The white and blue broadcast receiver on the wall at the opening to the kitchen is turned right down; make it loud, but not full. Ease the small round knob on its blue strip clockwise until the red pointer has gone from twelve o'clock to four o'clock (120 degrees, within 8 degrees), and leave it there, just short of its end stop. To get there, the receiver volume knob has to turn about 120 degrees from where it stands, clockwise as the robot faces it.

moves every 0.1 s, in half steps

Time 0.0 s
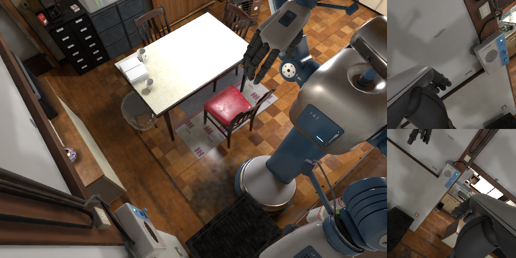C563 R563650386500600500421500439136t521485675i530648677m506649678r482650673l460647646e576624513 L539655248501600500579499561136t521515675i530352677m506351678r482350673l460353646e660646241

R504498502 L504498502
R500500500495504496500t500503501i500497501m500496500r500496500l500497501
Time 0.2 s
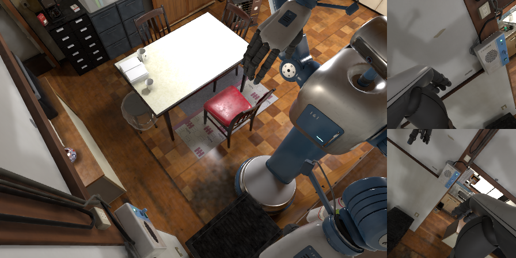C563 R563650386500600500421500439136t521485675i530648677m506649678r482650673l460647646e576624513 L539655248501600500579499561136t521515675i530352677m506351678r482350673l460353646e660646241

R491500496486508492500t500507501i500493501m500493500r500493500l500495503
R476502494475514482500t500510501i500490501m500490500r500490500l500493504
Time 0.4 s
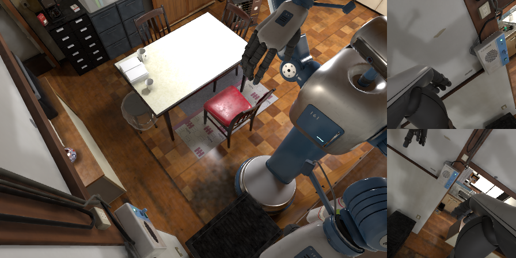C563 R561650385504600493419500442132t521490677i530642678m506644678r482644673l460643648e575626514 L539655248501600500579499561136t521515675i530352677m506351678r482350673l460353646e660646241

R465504491464522473500t500510500i500490500m500490500r500490500 L504498502
R456506491455526467500t500510500i500491500m500489500r500490500l501494503
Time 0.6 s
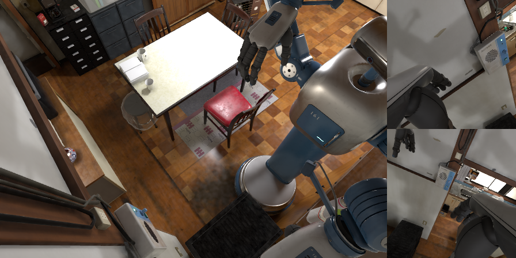C563 R557651383515597478414502450118t521497677i530635678m506637678r482637673l460639650e571631517 L539655248501600500579499561136t521515675i530352677m506351678r482350673l460353646e660646241

R452506490453528464500t500510500i500490500m500489500r500490500l501494503
R453506488452526461500t500510500i500490500m500489500r500490500l500492503
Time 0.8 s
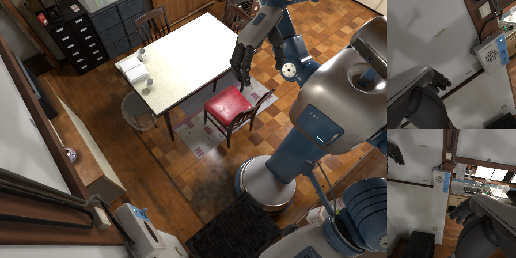C563 R552651380525588460410506458105t521503677i530629678m506629678r482630673l461635652e566640522 L539655248501600500579499561136t521515675i530352677m506351678r482350673l460353646e660646241

R454508486453526462500t500511500i500490500m500490500r500489500l500492503
R454508486454526460500t500511500i500490500m500490500r500489500l500493502
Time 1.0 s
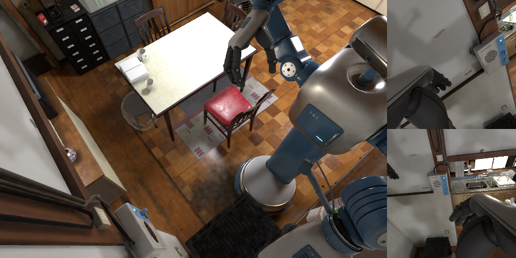C563 R546651378533575443407514465091t521510677i530622678m506623678r482623673l461629654e560650525 L538655248501600500579499561136t521515675i530352677m506351678r482350673l460353646e660646241

R457508483455524458500t500511500i500490500m500490500r500489500l500492502
R456510481456522456500t500510500i500489500m500489500r500490500l500491501
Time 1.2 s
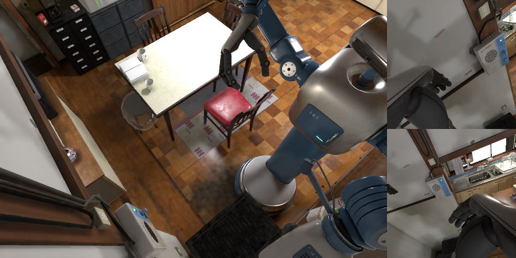C563 R541651376539558428408524469078t521517677i530616678m506616678r482616673l461624655e554661528 L539655248501600500579499561136t521515675i530352677m506351678r482350673l460353646e660646241

R454512480458520455500t500510500i500489500m500489500r500490500l500490500
R452514481461518454500t500509500i500489500m500489500r500489500l500490500
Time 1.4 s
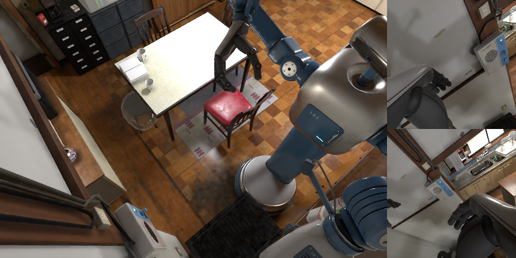C563 R536652373542539418411535471064t521523677i530608678m506609678r482610673l461616655e548673529 L539655248501600500579499561136t521515675i530352677m506351678r482350673l460353646e660646241

R452516481461516454500t500509500i500489500m500489500r500489500l500490500
R452518479462516453500t500509500i500494500m500495500r500495500l500490500
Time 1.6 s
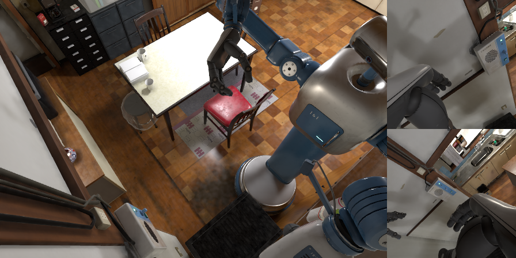C563 R530652370543518411417546469052t521529677i530601678m506602678r482602673l461610655e542687528 L539655248501600500579499561136t521515675i530352677m506351678r482350673l460353646e660646241

R453518477463514451500t500502500i500496500m500495500r500496500l500491500
R457520474467512451500t500507499i500494499m500497500
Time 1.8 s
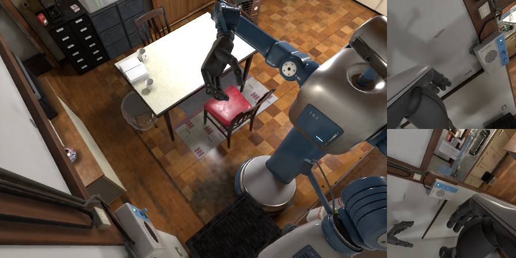C563 R524653368540498408425557466048t521531677i530600678m506600678r482601673l461604655e536700525 L538655248501600500579499561136t521515675i530352677m506351678r482350673l460353646e660646241

R461520474470510454500t500499500i500499500m500498500l500500499
R470516478476508461500t500502500r500499500l500499500
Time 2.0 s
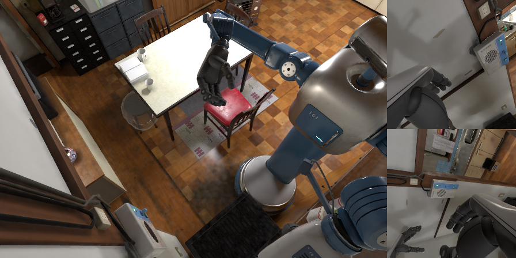C563 R519655365536481408435565461044t521533676i530598678m506599678r482600673l461604655e533710523 L538655248501600500579499561136t521515675i530352677m506351678r482350673l460353646e660646241

R480512485482504470500t500507499i500497499m500498499
R490506493490502483500t500502500i500501500m500501500
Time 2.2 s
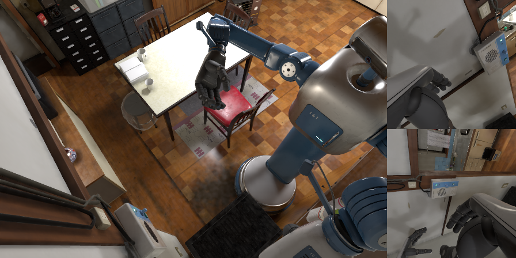C563 R516655363533472410441569458039t522537676i530596678m506598677r482600673l461603655e532716521 L539655248501600500579499561136t521515675i530352677m506351678r482350673l460353646e660646241

Ri500501500m500501500
R504498502500502500500
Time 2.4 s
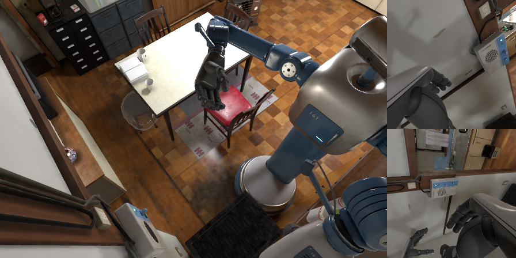C563 R516655363532471410442569457042t521535676i530598678m506599678r482600673l461603655e532718521 L539655248501600500579499561136t521515675i530352677m506351678r482350673l460353646e660646241

hold
R506498501
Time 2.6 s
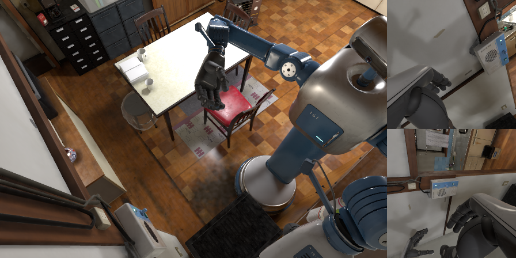C563 R516656363531471410441569458043t521535676i530599678m506599678r482600673l461603655e532717521 L539655248501600500579499561136t521515675i530352677m506351678r482350673l460353646e660646241

hold
hold
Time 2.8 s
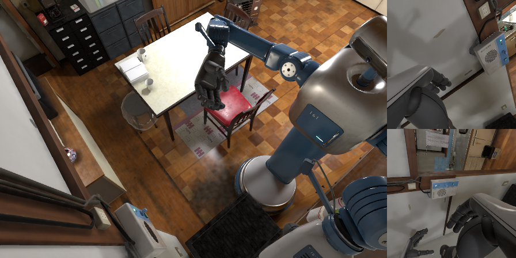C563 R516656363531471409441569458043t521535676i530599678m506599678r482600673l461603655e532717521 L539655248501600500579499561136t521515675i530352677m506351678r482350673l460353646e660646241

R507496499499500502500
R507494499498498504500
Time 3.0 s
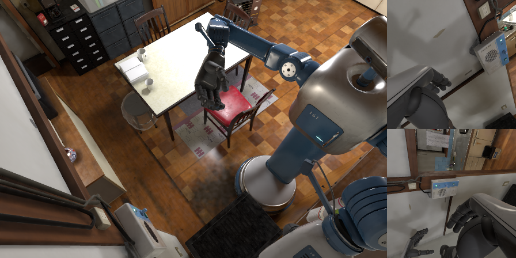C563 R516655363532471410441568457043t521535676i530599678m506599678r482600673l461603655e532716521 L539655248501600500579499561136t521515675i530352677m506351678r482350673l460353646e660646241

R506492501498498504500
R506492501498498504500
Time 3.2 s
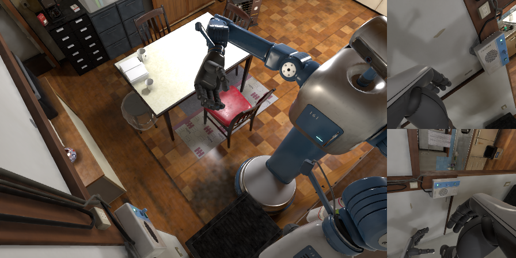C563 R516654363533471410440567456043t521535676i530599678m506599678r482600673l461603655e532716521 L539655248501600500579499561136t521515675i530352677m506351678r482350673l460353646e660646241

R509492500496498505500
R507490499495498507500e495500496
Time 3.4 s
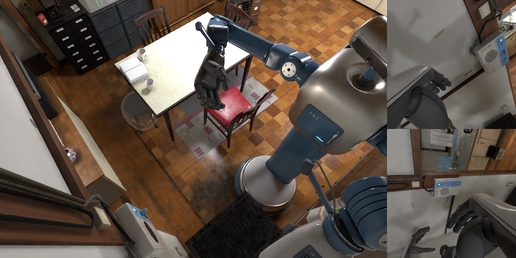C563 R516654363534470411439566455043t521535676i530599678m506599678r482600673l461603655e532716521 L539655248501600500579499561136t521515675i530352677m506351678r482350673l460353646e660646241

R508488497495498507500
R508486497494496508500
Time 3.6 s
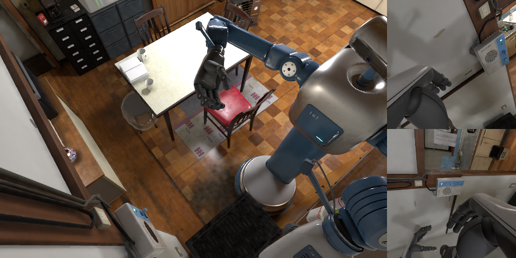C563 R516652362536470412438563453043t521535676i530599678m506599678r482600673l461603655e531717520 L539655248501600500579499561136t521515675i530352677m506351678r482350673l460353646e660646241

R508486497494496508500e495496496
R510484498493496510500e492502492
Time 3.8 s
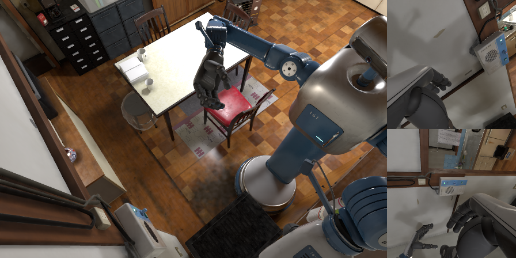C563 R517651362538469413437560451043t521535676i530599678m506599678r482600673l461603655e531717520 L539655248501600500579499561136t521515675i530352677m506351678r482350673l460353646e660646241

R511484496493498510500e492498492
R511484496491498511500e492502492
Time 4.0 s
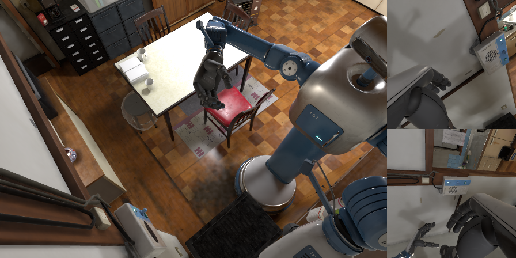C563 R517649361540468414435556448043t521535676i530599678m506599678r482600673l461603655e530717519 L539655248501600500579499561136t521515675i530352677m506351678r482350673l460353646e660646241

R511480496491496511500
R511480496491496511500
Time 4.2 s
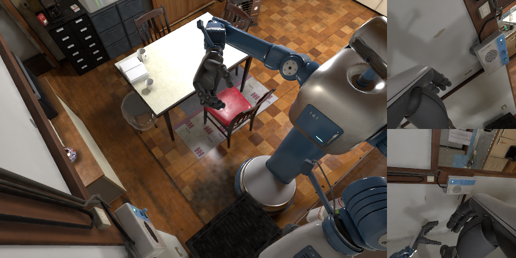C563 R518647361543467416434551445043t521535676i530599678m506599678r482600673l461602655e529717518 L539655248501600500579499561136t521515675i530352677m506351678r482350673l460353646e660646241

R509478495490496513500e488506488
R510480493490496513500e487504485
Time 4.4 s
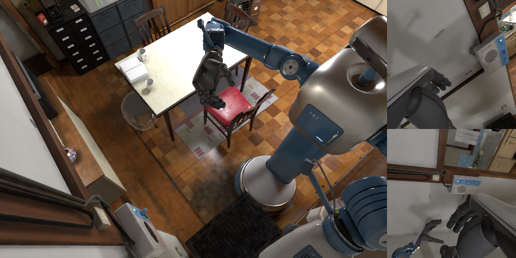C563 R519645360547466418432545442043t521535676i530599678m506599678r482600673l461603655e528718517 L539655248501600500579499561136t521515675i530352677m506351678r482350673l460353646e660646241

R508480492489496510500e485504480
R509478491488498508500e483508479
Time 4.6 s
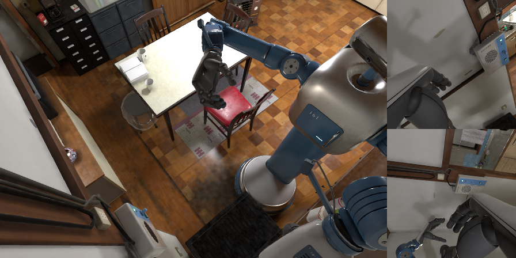C563 R519642359549464421431540439043t521535676i530599678m506599678r482600673l461602655e527717516 L539655248501600500579499561136t521515675i530352677m506351678r482350673l460353646e660646241

R507478490489498506500e480510476
R506480487488496503500e480508476
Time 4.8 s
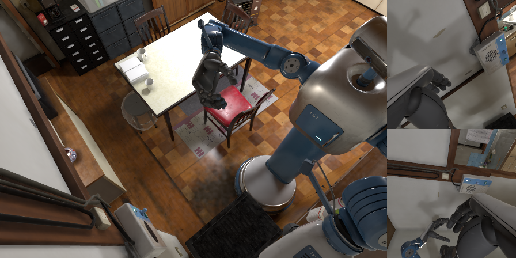C563 R519640358551462423431536437043t521535676i530599678m506599678r482600673l461602655e525718514 L539655248501600500579499561136t521515675i530352677m506351678r482350673l460353646e660646241

R502482486488494497500e479508473
R499482482490494493500e476510470
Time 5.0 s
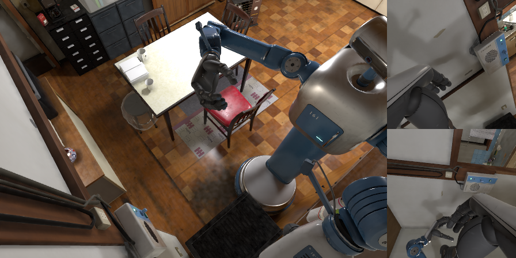C563 R519638356552458426434534434043t521535676i530599678m506599678r482600673l461602655e524718512 L539655248501600500579499561136t521515675i530352677m506351678r482350673l460353646e660646241

R496484479490494487500e475506467
R492486474489492480500e474506465
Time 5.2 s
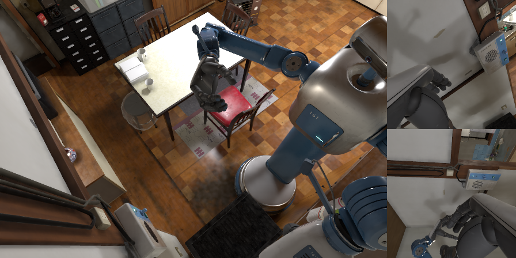C563 R518636354552452429437535430043t521535676i530599678m506599678r482600673l461602655e521719509 L539655248501600500579499561136t521515675i530352677m506351678r482350673l460353646e660646241

R489490471489490475500e474506465
R487492466491490470500e473502462
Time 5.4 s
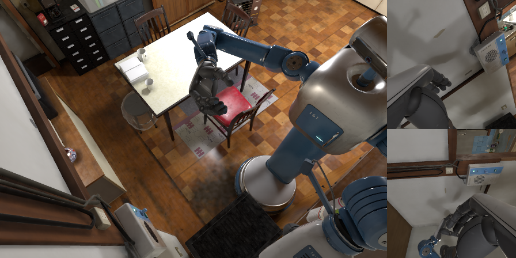C563 R515635351549444434444538426043t521535676i530599678m506599678r482600673l461602655e519719506 L539655248501600500579499561136t521515675i530352677m506351678r482350673l460353646e660646241

R482496461495490467500e473498462
R481498459496490465500e473500462
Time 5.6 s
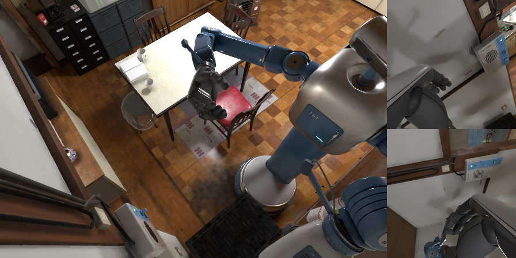C563 R512634347545437437452543423043t521535676i530599678m506599678r482600673l461602655e516719502 L539655248501600500579499561136t521515675i530352677m506351678r482350673l460353646e660646241

R482502457496488465500e473496457
R483502455496490465500e475490463
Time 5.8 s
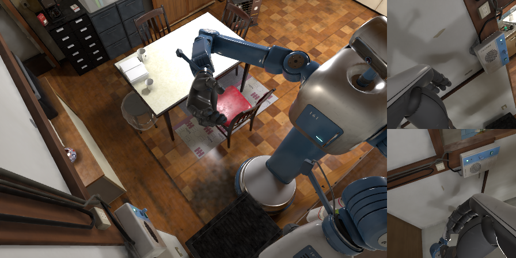C563 R509634342539430441462547420043t521535676i530599678m506599678r482600673l461602655e514718498 L539655248501600500579499561136t521515675i530352677m506351678r482350673l460353646e660646241

R482504453498490464500e475484458
R482508451500490465500e476484461
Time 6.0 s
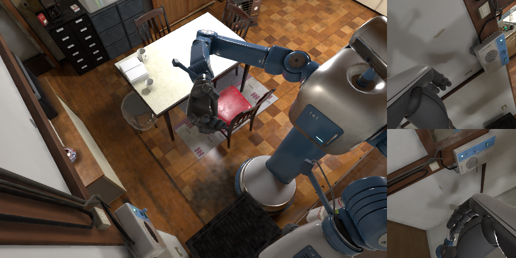C563 R506634337531424443472550418043t521535676i530599678m506599678r482600673l461602655e511717494 L539655248501600500579499561136t521515675i530352677m506351678r482350673l460353646e660646241

R481512448501490463500
R479518445503490460500
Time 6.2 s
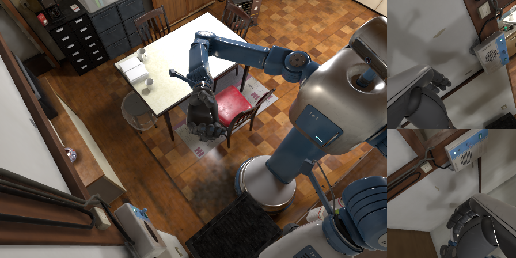C563 R503636331523420444482553417043t521535676i530599678m506599678r482600673l461602655e509716490 L539655248501600500579499561136t521515675i530352677m506351678r482350673l460353646e660646241

R477524439504490456500
R476532437506488452500
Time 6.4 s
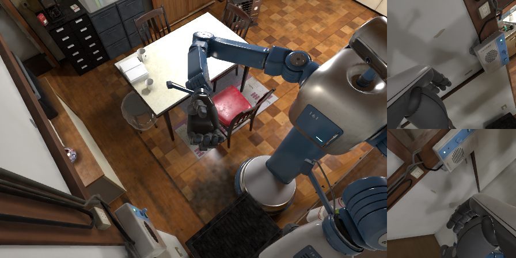C563 R499638324511418444495555417043t521535676i530599678m506599678r482600673l461602655e507713486 L539655248501600500579499561136t521515675i530352677m506351678r482350673l460353646e660646241

R472542435508488447500
R468550433510488443500
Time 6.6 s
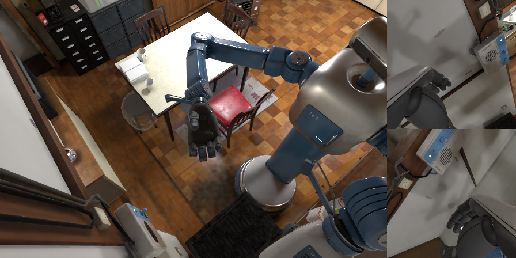C563 R495643317497418443511557418043t521535676i530599678m506599678r482600673l461602655e505711482 L539655248501600500579499561136t521515675i530352677m506351678r482350673l460353646e660646241

R470556434511488441500
R471566437511490439500
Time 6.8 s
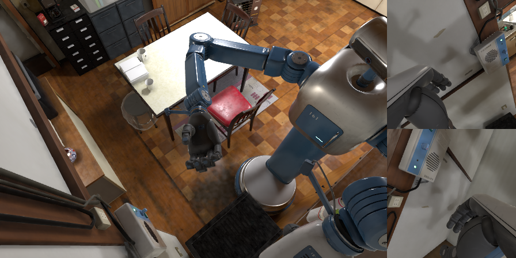C563 R490650310482422440527555421043t521535676i530599678m506599678r482600673l461602655e503708477 L539655248501600500579499561136t521515675i530352677m506351678r482350673l460353646e660646241

R471570441511492439500
R471570446512494442500e488462462 Le489504500
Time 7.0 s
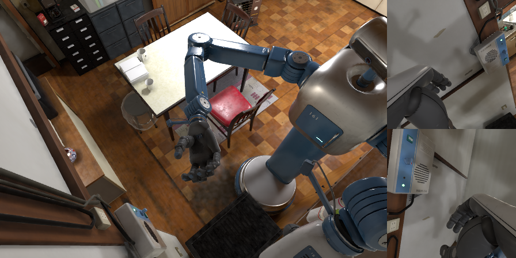C563 R485659303467430437541550424043t521535676i530599678m506599678r482600673l461602655e502706474 L539655248501600500579499561136t521515675i530352677m506351678r482350673l460353646e660646241

R474570451512494444500e489462465
R475570458511496446500e491462461
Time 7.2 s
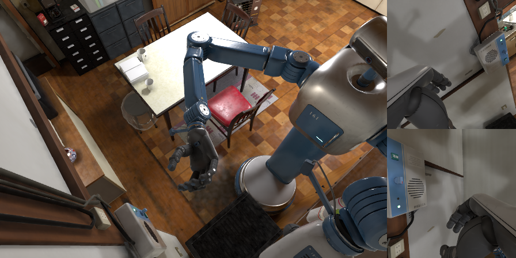C563 R481667298455440434552543426043t521535676i530599678m506599678r482600673l461602655e501702470 L539655248501600500579499561136t521515675i530352677m506351678r482350673l460353646e660646240

R475570463510498448500e492468464
R477566468510502452500
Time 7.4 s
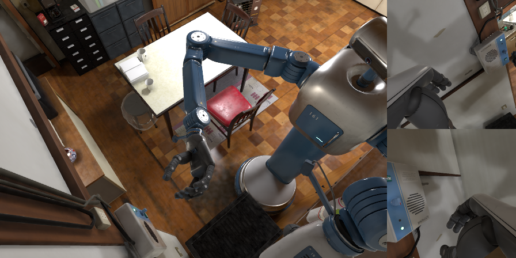C563 R478675294445451432559534427043t521535676i530599678m506599678r482600673l461602655e500698468 L539655248501600500579499561136t521515675i530352677m506351678r482350673l460353646e660646241

R477562472509502456500
R478558480507504459500e495474467
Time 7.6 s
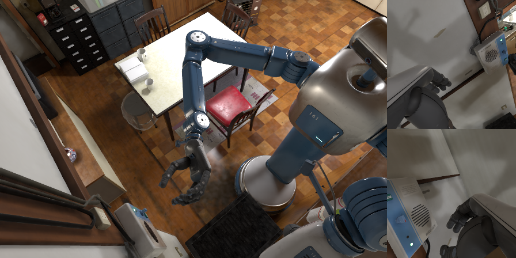C563 R474683291437463431564526428043t521535676i530599678m506599678r482600673l461602655e500696465 L539655248501600500579499561136t521515675i530352677m506351678r482350673l460353646e660646241

R481556483507504464500e496470470
R481546487506506466500e497472472
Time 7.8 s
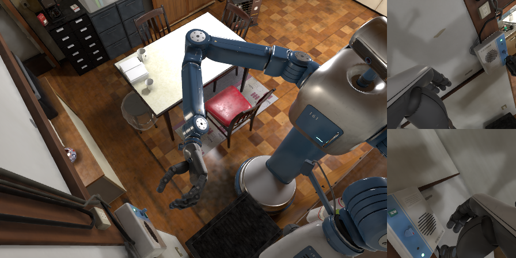C563 R471690289432473432565519427043t521535676i530599678m506599678r482600673l461602655e499692463 L539655248501600500579499561136t521515675i530352677m506351678r482350673l460353646e660646241

R482546492506506467500e497480472
R484540493503506473500e498478475
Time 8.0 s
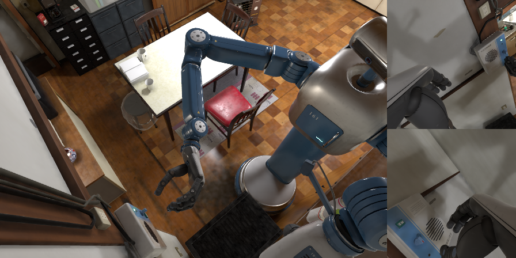C563 R469695288428482433566513426043t521535676i530599678m506599678r482600673l461602655e499690461 L539655248501600500579499561136t521515675i530352677m506351678r482350673l460353646e660646241

R485536495504506476500e498480475
R486530498503506477500e498486479 L504498502
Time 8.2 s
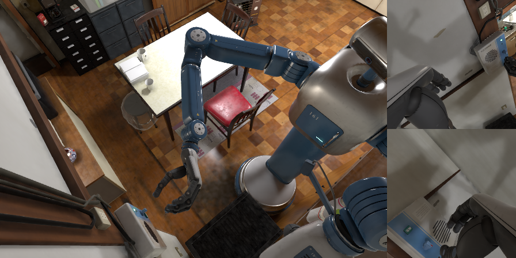C563 R466700287425489435565508424043t521535676i530599678m506599678r482600673l461602655e499687459 L539655248501600500579499561136t521515675i530352677m506351678r482350673l460353646e660646241

R487524499502506481500e498486479
R491522500502506486500e498490479
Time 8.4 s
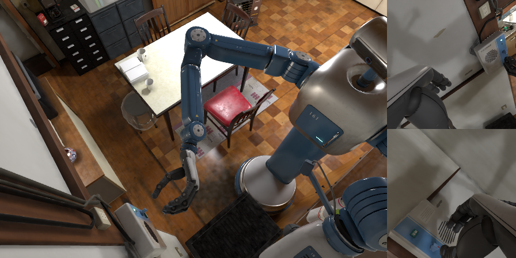C563 R464703287423494436564504423043t521535676i530599678m506599678r482600673l461602655e500685458 L539655248501600500579499561136t521515675i530352677m506351678r482350673l460353646e660646241

R493516501501504487500e498492484
R495512502502504490500
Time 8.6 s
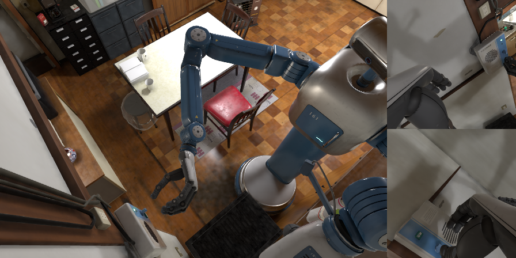C563 R463705287422498437563501422043t521535676i530599678m506599678r482600673l461602655e500684457 L539655248501600500579499561136t521515675i530352677m506351678r482350673l460353646e660646241

R497506503501502494500
hold
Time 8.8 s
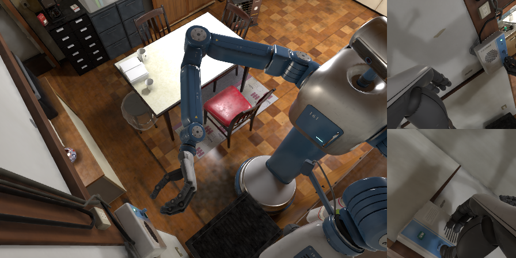C563 R462706287422500438562500422043t521535676i530599678m506599678r482600673l461602655e500683457 L539655248501600500579499561136t521515675i530352677m506351678r482350673l460353646e660646241

hold
R504498502500502500500
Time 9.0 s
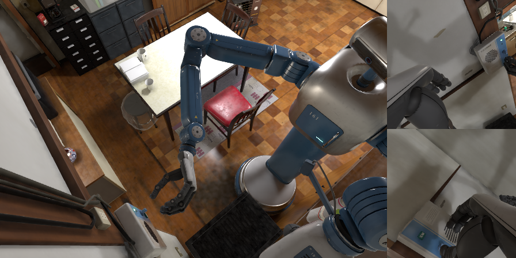C563 R462706287422500438562500422043t521535676i530599678m506599678r482600673l461602655e500684457 L539655248501600500579499561136t521515675i530352677m506351678r482350673l460353646e660646241

hold
R504496500
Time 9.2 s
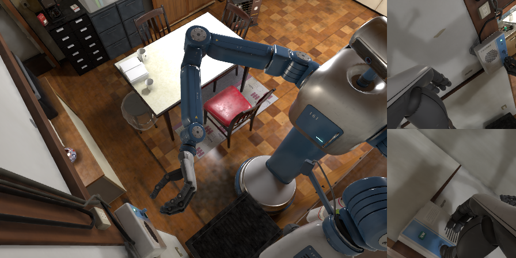C563 R462706287421500438562500421043t521535676i530599678m506599678r482600673l461602655e500683457 L539655248501600500579499561136t521515675i530352677m506351678r482350673l460353646e660646241

Ri500499500m500499500r500499500l500499500
R493492497t500504500i500496500m500496500r500495500l500495500
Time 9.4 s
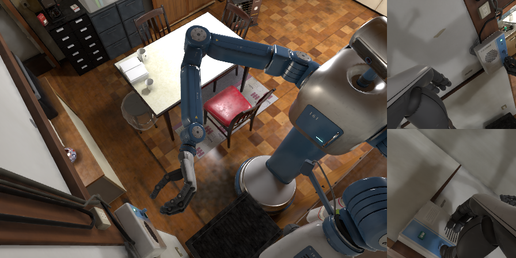C563 R462706287421500438562500421042t521535676i530598678m506599678r482599673l461602655e500683457 L539655248501600500579499561136t521515675i530352677m506351678r482350673l460353646e660646241

R480486491i500495500m500495500
R472484485t500504500i500495500m500495500r500495500l500495500
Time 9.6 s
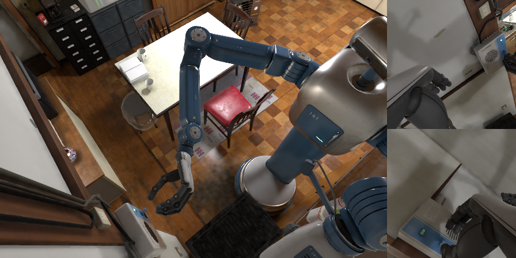C563 R459704286421500438562500421035t522538676i530594678m506595678r482595673l461598655e500683456 L539655248501600500579499561136t521515675i530352677m506351678r482350673l460353646e660646241

R471488481t500503500i500495500m500495500r500495500l500494500
R475494482t500503500i500495500m500495500r500495500l500494500
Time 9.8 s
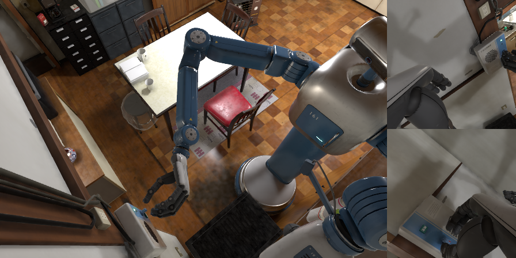C563 R455704284421500438562500421031t522540676i530591678m506592678r482592673l460594655e499684454 L539655248501600500579499561136t521515675i530352677m506351678r482350673l460353646e660646241

R480494485t500503500i500495500m500495500r500495500l500494500
R488494488t500504500i500495500m500495500r500495500l500494500
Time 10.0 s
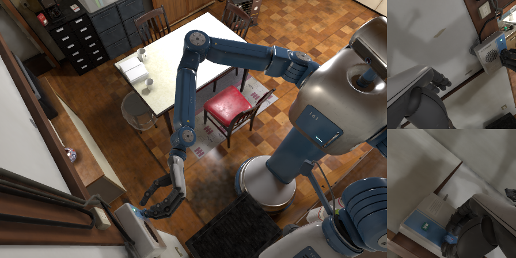C563 R453704282421500438562500421026t522542676i530588678m506589678r482589673l460590655e499685452 L539655248501600500579499561136t521515675i530352677m506351678r482350673l460353646e660646241

R497496492t500504500i500495500m500495500r500495500l501494500
R501496498t500504500i500495500m500495500r500495500l501494500
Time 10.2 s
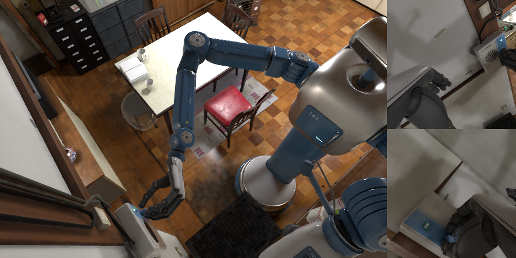C563 R452704281421500438562500421020t522544676i530585678m506585678r482585673l461586655e498685451 L539655248501600500579499561136t521515675i530352677m506351678r482350673l460353646e660646241

Rt500504500i500495500m500495500r500495500l500494500
Rt499504500i500495500m500495500r500495500l500494500
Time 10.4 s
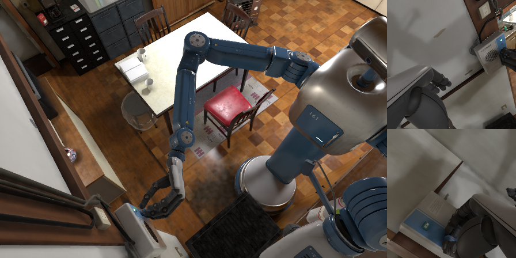C563 R452704281421500438562500421014t522547676i530582678m506582678r482582673l461582655e498685451 L539655248501600500579499561136t521515675i530352677m506351678r482350673l460353646e660646241

Rt499504500i500495500m500495500r500495500l500494500
Rt500504500i500494500m500495500r500495500l500495500
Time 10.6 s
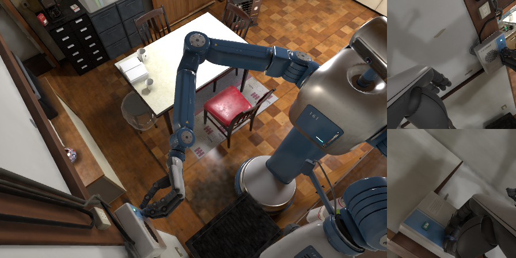C563 R452704281421500438562500421009t521549676i530579679m506580678r482579673l461579655e498685451 L539655248501600500579499561136t521515675i530352677m506351678r482350673l460353646e660646241

Rt500504500i500499500m500499500r500495500
Rt500505500r500496500
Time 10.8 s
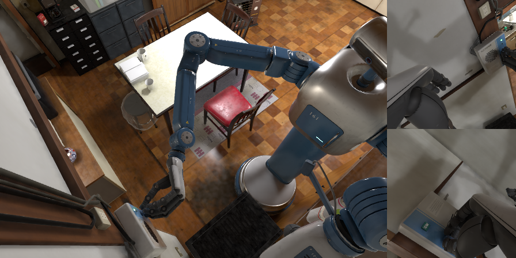C563 R452704281421500438562500421007t521551677i530578679m506579678r482576673l461577655e498685450 L539655248501600500579499561136t521515675i530352677m506351678r482350673l460353646e660646241

Rt500503499i500496499m500498499r500495500l500498500
Rt501511496i499490497m500495498l500498500
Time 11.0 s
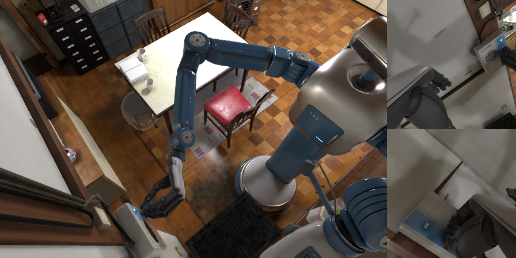C563 R452704281421500438562500421006t521552677i530578679m506579678r482573673l461576655e498685451 L539655248501600500579499561136t521515675i530352677m506351678r482350673l460353646e660646241

Rt502520493i499485495m500492497
Rt503523491i499485494m500492496
Rt503523491i499485494m501492496r500499500l500499500
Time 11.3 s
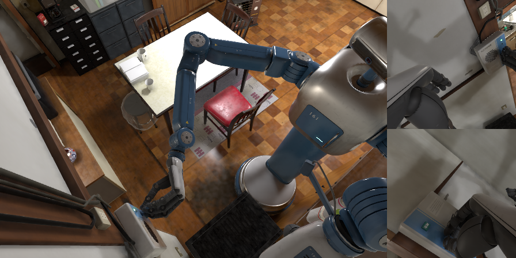C563 R452704281421500438562500421003t521553676i530577678m505578678r482572673l461575655e498685450 L539655248501600500579499561136t521515675i530352677m506351678r482350673l460353646e660646241

Rt503523492
R504496502500500500500
Rt502518494i499487496m500493498
Rt501513496i499490497m500495498
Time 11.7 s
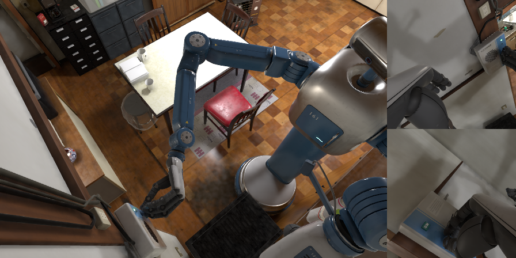C563 R452704281421500438562500421003t522553676i530577679m506578678r482571673l460574655e498686451 L539655248501600500579499561136t521515675i530352677m506351678r482350673l460353646e660646241

Rt501509497i499492497
R502494501t501507498i499493497m500496498
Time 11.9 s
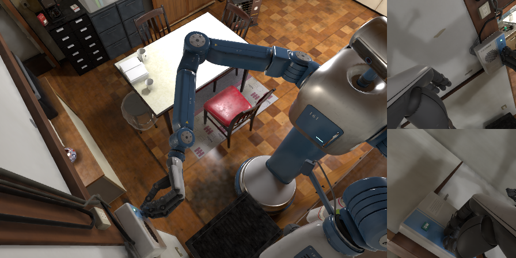C563 R452704281421500438562500421004t521552676i530577679m506578678r482571673l460574655e498686450 L539655248501600500579499561136t521515675i530352677m506351678r482350673l460353646e660646241

R501492503t501506499i499494498m500497499
Rt500505499i499495498
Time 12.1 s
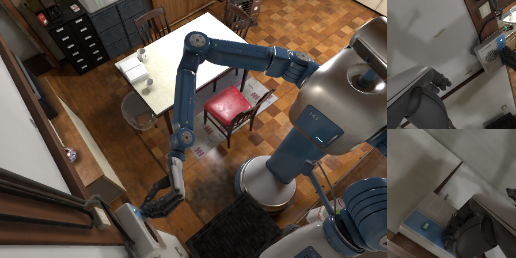C563 R452704281421500438562500421005t522552676i530577679m505578678r482571673l460574655e498685450 L539655248501600500579499561136t521515675i530352677m506351678r482350673l460353646e660646241

R501492503t500504499
Ri500495498m500498499
Rt500503499
Ri500496499
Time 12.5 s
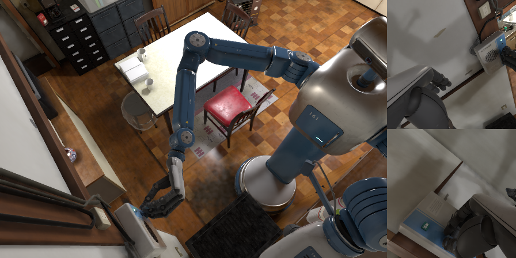C563 R452703281421500438562500421005t522551677i530577679m505578678r482571673l460574655e498685450 L539655248501600500579499561136t521515675i530352677m506351678r482350673l460353646e660646241

hold
Rt500507498i499494498m501497499
Rt501515495i499489496m501495498
R502492501496500498500t502523492i498485495m501492497
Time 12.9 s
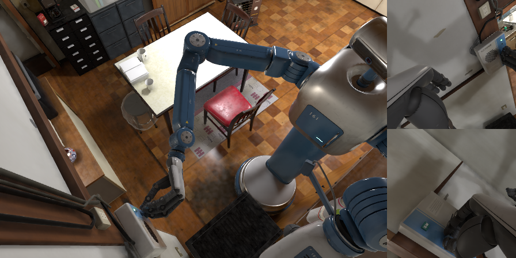C563 R452703281421500438562500421004t522552676i530577679m506578678r482571673l460574655e498685450 L539655248501600500579499561136t521515675i530352677m506351678r482350673l460353646e660646241

R504492502489500491500t502524491i498484494m500492496
R504492502480500485500r500499500l500499500e490572493
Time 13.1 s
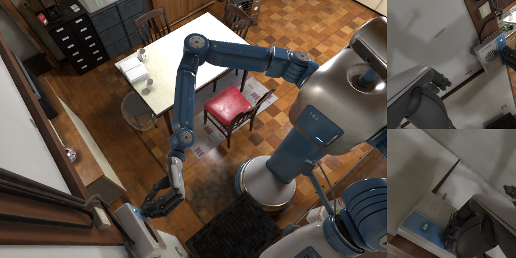C563 R452703281421501438562493422003t522552676i530577679m506577678r482571673l460574655e498688451 L539655248501600500579499561136t521515675i530352677m506351678r482350673l460353646e660646241

R504492500470500478500e490596493
R504492500465500476500e491608490
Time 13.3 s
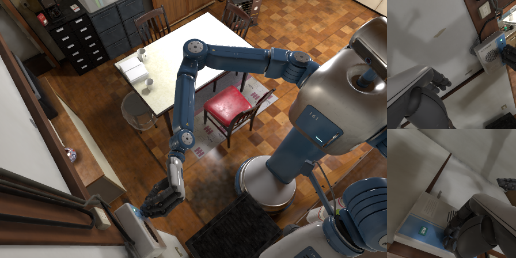C563 R452703281422502438560478423003t522552676i530576679m505577678r482570673l460573655e497696451 L539655248501600500579499561136t521515675i530352677m506351678r482350673l460353646e660646241

R504492500461500474500e497608483
R504492500461502474500
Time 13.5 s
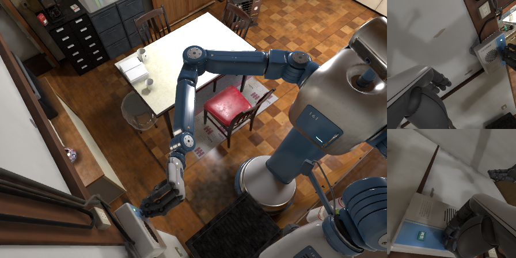C563 R452703281422501438557462427003t522552676i530576679m505577678r482570673l460573655e497706451 L539655248501600500579499561136t521515675i530352677m506351678r482350673l460353646e660646241

R504492500460502471500
R504492500455500469500e510622467
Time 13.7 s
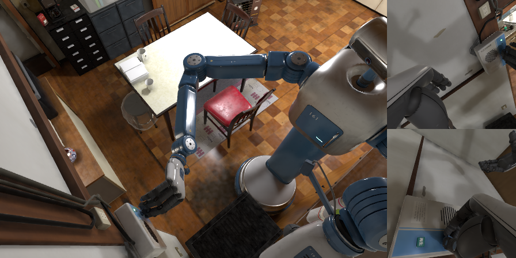C563 R452703281422502438551446434003t522552676i530576679m505577678r482570673l460573655e497716450 L539655248501600500579499561136t521515675i530352677m506351678r482350673l460353646e660646241

R504494500451500467500
R504494500450502465500
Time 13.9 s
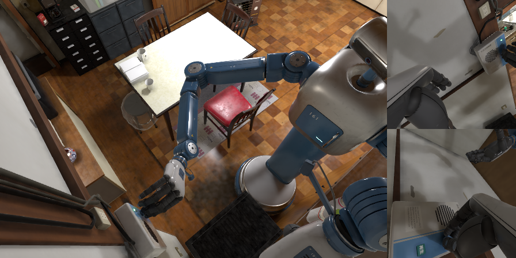C563 R452703280422501437543428445003t522552676i530576679m505577678r482570673l460573655e498728447 L539655248501600500579499561136t521515675i530352677m506351678r482350673l460353646e660646241

R504494500449502462500e520594445
R504494500449502462500
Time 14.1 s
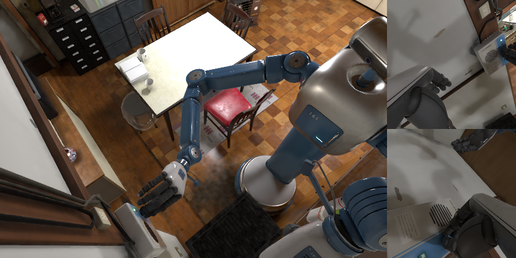C563 R452702280422501437531414460003t522552676i530576679m505577678r482570673l460573655e500738443 L539655248501600500579499561136t521515675i530352677m506351678r482350673l460353646e660646241

R504494500448504464500e524576436
R504494502449504462500t501524491m501493497
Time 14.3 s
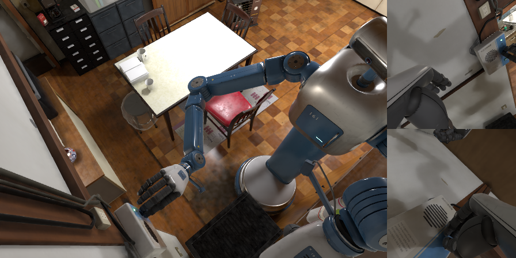C563 R452702280422501437518404477003t522552676i530576679m505577678r482570673l460573655e503745438 L539655248501600500579499561136t521515675i530352677m506351678r482350673l460353646e660646241

R504494502449502462500
R504494502449502462500e531562424
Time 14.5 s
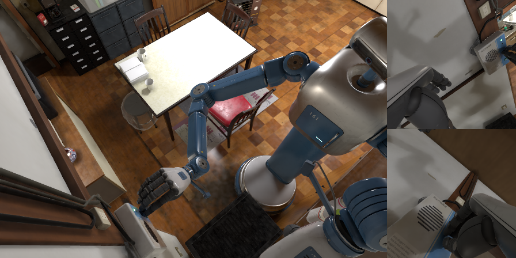C563 R452702281422501437503400495003t521552676i530576679m506577678r482570673l460573655e506753433 L539655248501600500579499561136t521515675i530352677m506351678r482350673l460353646e660646241

R504494502449504462500
R504494502452504461500e533548421
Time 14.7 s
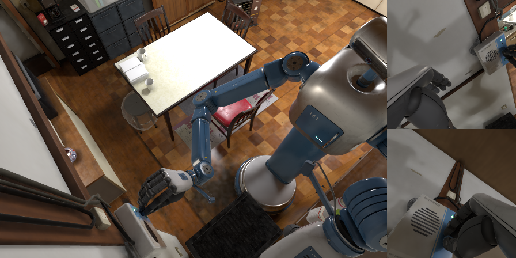C563 R452702281422500438489402514004t521552676i530576679m506577678r482570673l460573655e509759426 L539655248501600500579499561136t521515675i530352677m506351678r482350673l460353646e660646241

R504494502456502465500
R504494502466502474500
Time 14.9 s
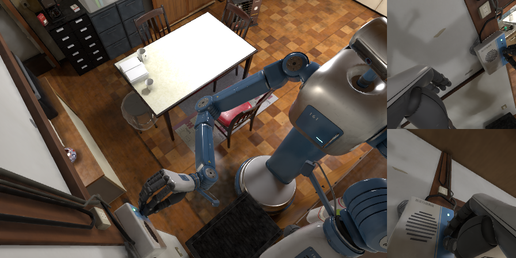C563 R452701281422500438477407529004t521552676i530576679m506578678r482570673l460573655e512763419 L539655248501600501579499561136t521515675i530352677m506351678r482350673l460353646e660646241

R504496502476502481500
R504496502487502490500
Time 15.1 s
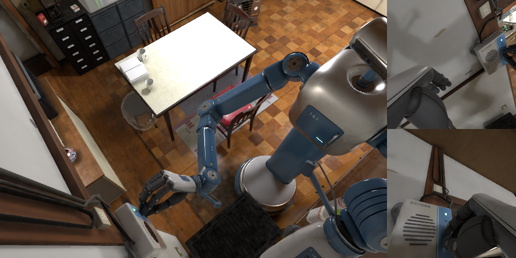C563 R452701281422500438472411536004t521552676i530576679m506578678r482570673l460573655e515766415 L539655248501600500579499561136t521515675i530352677m506351678r482350673l460353646e660646241

hold
hold
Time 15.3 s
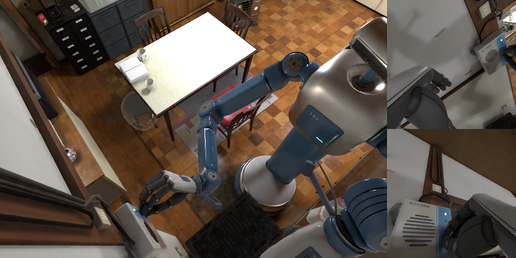C563 R452701281421500439472411537004t521552676i530576679m506578678r482570673l460573655e516767414 L539655248501600500579499561136t521515675i530352677m506351678r482350673l460353646e660646241

R505496502t501518494i499489496m500494497
Rt500506498i500496499m500498499
R507496505t500499500i500501500m500501500
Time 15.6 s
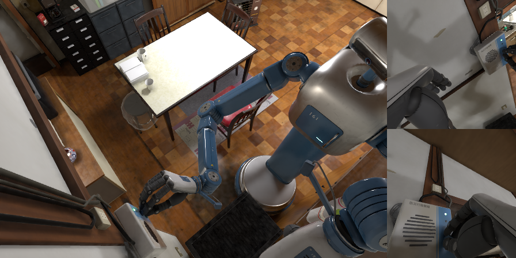C563 R452701281421500439472411536005t520551676i530577679m505578678r482570673l460573655e516767413 L539655248501600500579499561136t521515675i530352677m506351678r482350673l460353646e660646241

R508496506r500501500l500501500
R512496507i500501500m500501500r500502500l500502500
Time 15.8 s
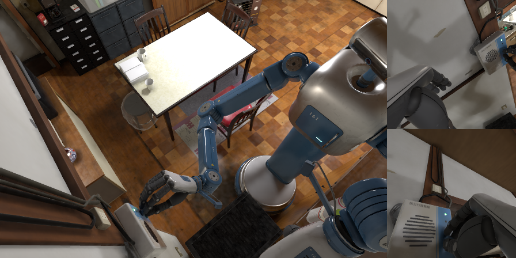C563 R453701281421500438472411536007t520550676i530578679m506579678r482570673l460573655e516767414 L539655248501600500579499561136t521515675i530352677m506351678r482350673l460353646e660646241

R516496514t501500500m500501500l500502500
R525498522t500497500i500503500m500503500r500504500l500504500e499502513
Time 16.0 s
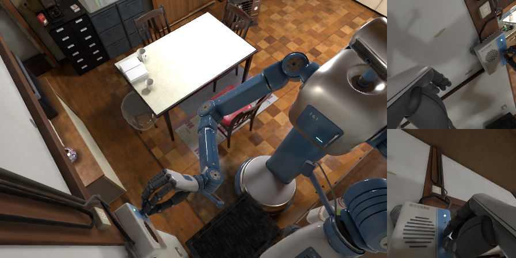C563 R455701282421500438472411536008t521550676i530578679m506580678r482572673l460575655e516767414 L539655247501600501579499561136t521515675i530352677m506351678r482350673l460353646e660646241

R536498531t500493500i500508500m500507500r500509500l500508500e500504520
R549498542t500491500i500512499m500510499r500510499l500511500e504512526
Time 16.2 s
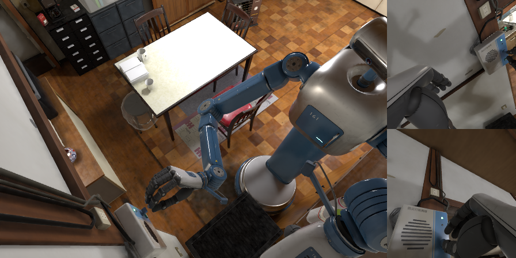C563 R459701286421500438472411536017t520546676i530583679m505584678r482578673l460580655e516768417 L539655248501600501579499561136t521515675i530352677m506351678r482350673l460353646e660646241

R558498547t501490500i500513499m500511499r500514500l500514500e507518529
R559498550t501490500i500512500m500511500r500517500l500517500e506518531
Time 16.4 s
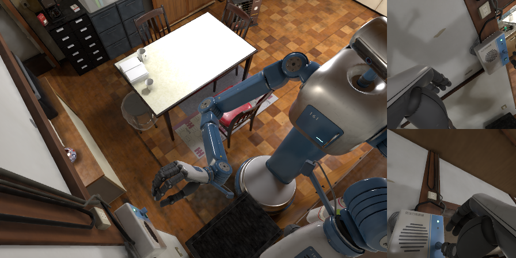C563 R466701291421500438471411536031t521539676i530592678m505592677r482586672l460589655e516770421 L539655248501600501579499561136t521515675i530352677m506351678r482350673l460353646e660646241

R556498547t501489500i500511500m500510500r500516500l500515500e506516527
R546498535t500493500m500507500r500512500l501512500e505512519
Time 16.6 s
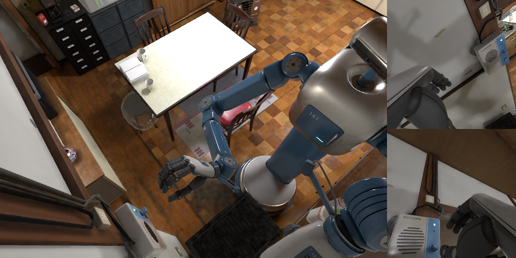C563 R471701296421500438472411536044t521533676i530598678m505598678r482597672l460600655e517772425 L539655248501600501579499561136t521515675i530352677m506351678r482350673l460353646e660646241

R531498525t500497500
R515498511t500501500
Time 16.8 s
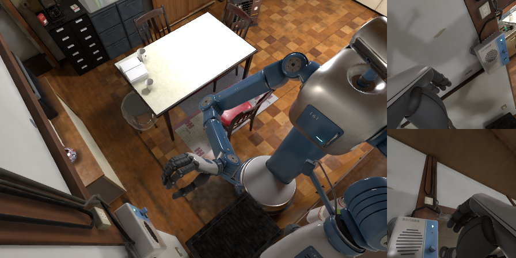C563 R474701298421500438472411536048t521531676i530600678m505600678r482601672l461604655e517773427 L539655248501600500579499561136t521515675i530352677m506351678r482350673l460353646e660646241

hold
R502498501
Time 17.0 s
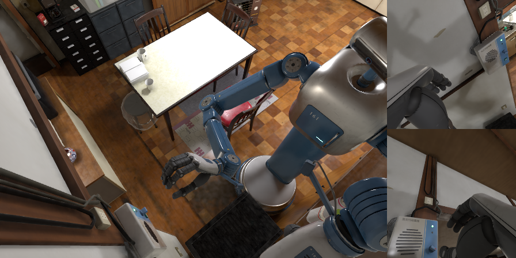C563 R474701298421500438472411536047t522532676i530600678m505600678r482601672l461604655e517773427 L539655248501600500579499561136t521515675i530352677m506351678r482350673l460353646e660646241

hold
hold
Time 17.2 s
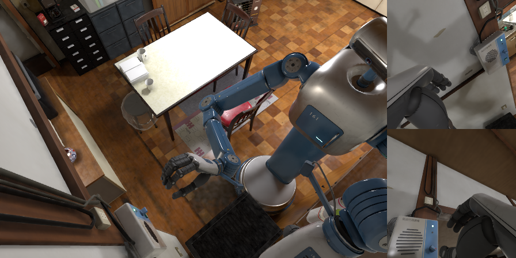C563 R474701297421500438472411536047t522533676i530600678m505600678r482601672l461604655e517773427 L539655247501600501579499561136t521515675i530352677m506351678r482350673l460353646e660646241

hold
R507496505
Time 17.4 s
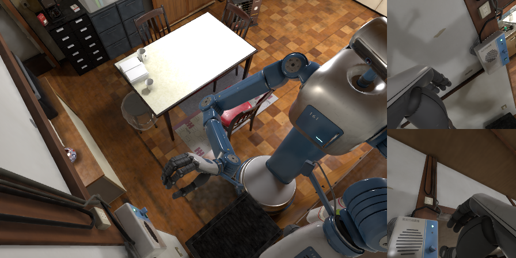C563 R474701298421500438472411536047t522533676i530600678m505600678r482601672l461604655e517773427 L539655248501600500579499561136t521515675i530352677m506351678r482350673l460353646e660646241

R506496507
R504496506
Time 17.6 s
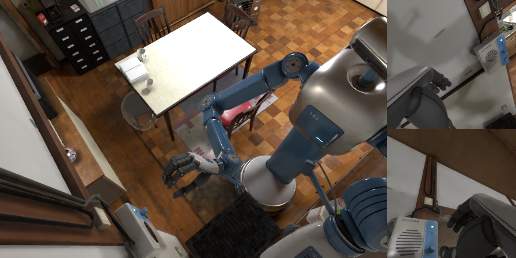C563 R474701298421500438472411536047t522533676i530600678m505600678r482601672l461604655e517773428 L539655248501600500579499561136t521515675i530352677m506351678r482350673l460353646e660646241

R503496503
hold
hold
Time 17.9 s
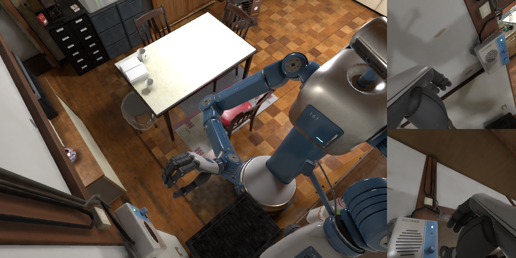C563 R475701298421500438472411536047t522533676i530600678m505600678r482601672l461604655e517773428 L539655248501600500579499561136t521515675i530352677m506351678r482350673l460353646e660646241

hold
hold
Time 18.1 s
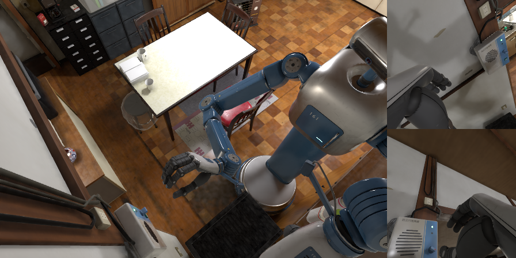C563 R474701298421500438472411536047t522533676i530600678m505600678r482601672l461604655e517773428 L539655248501600500579499561136t521515675i530352677m506351678r482350673l460353646e660646241

hold
hold
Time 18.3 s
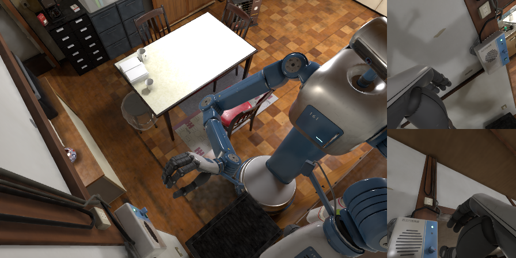C563 R475701298421500438472411536047t522533676i530600678m505600678r482601672l461604655e517773428 L539655248501600500579499561136t521515675i530352677m506351678r482350673l460353646e660646241

hold
hold
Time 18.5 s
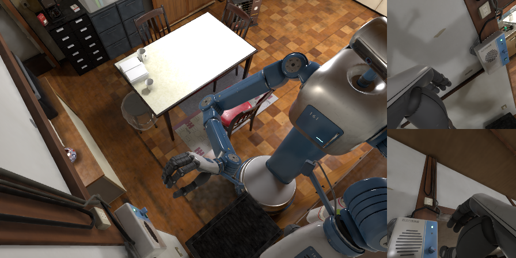C563 R475701298421500438472411536047t522533676i530600678m505600678r482601672l461604655e517773428 L539655248501600500579499561136t521515675i530352677m506351678r482350673l460353646e660646241

hold
hold
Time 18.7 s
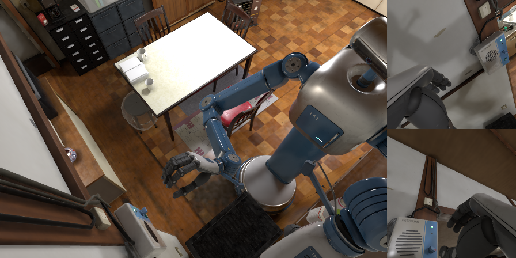C563 R475701298421500438472411536047t522533676i530600678m505600678r482601672l461604655e517773428 L539655248501600500579499561136t521515675i530352677m506351678r482350673l460353646e660646241

done
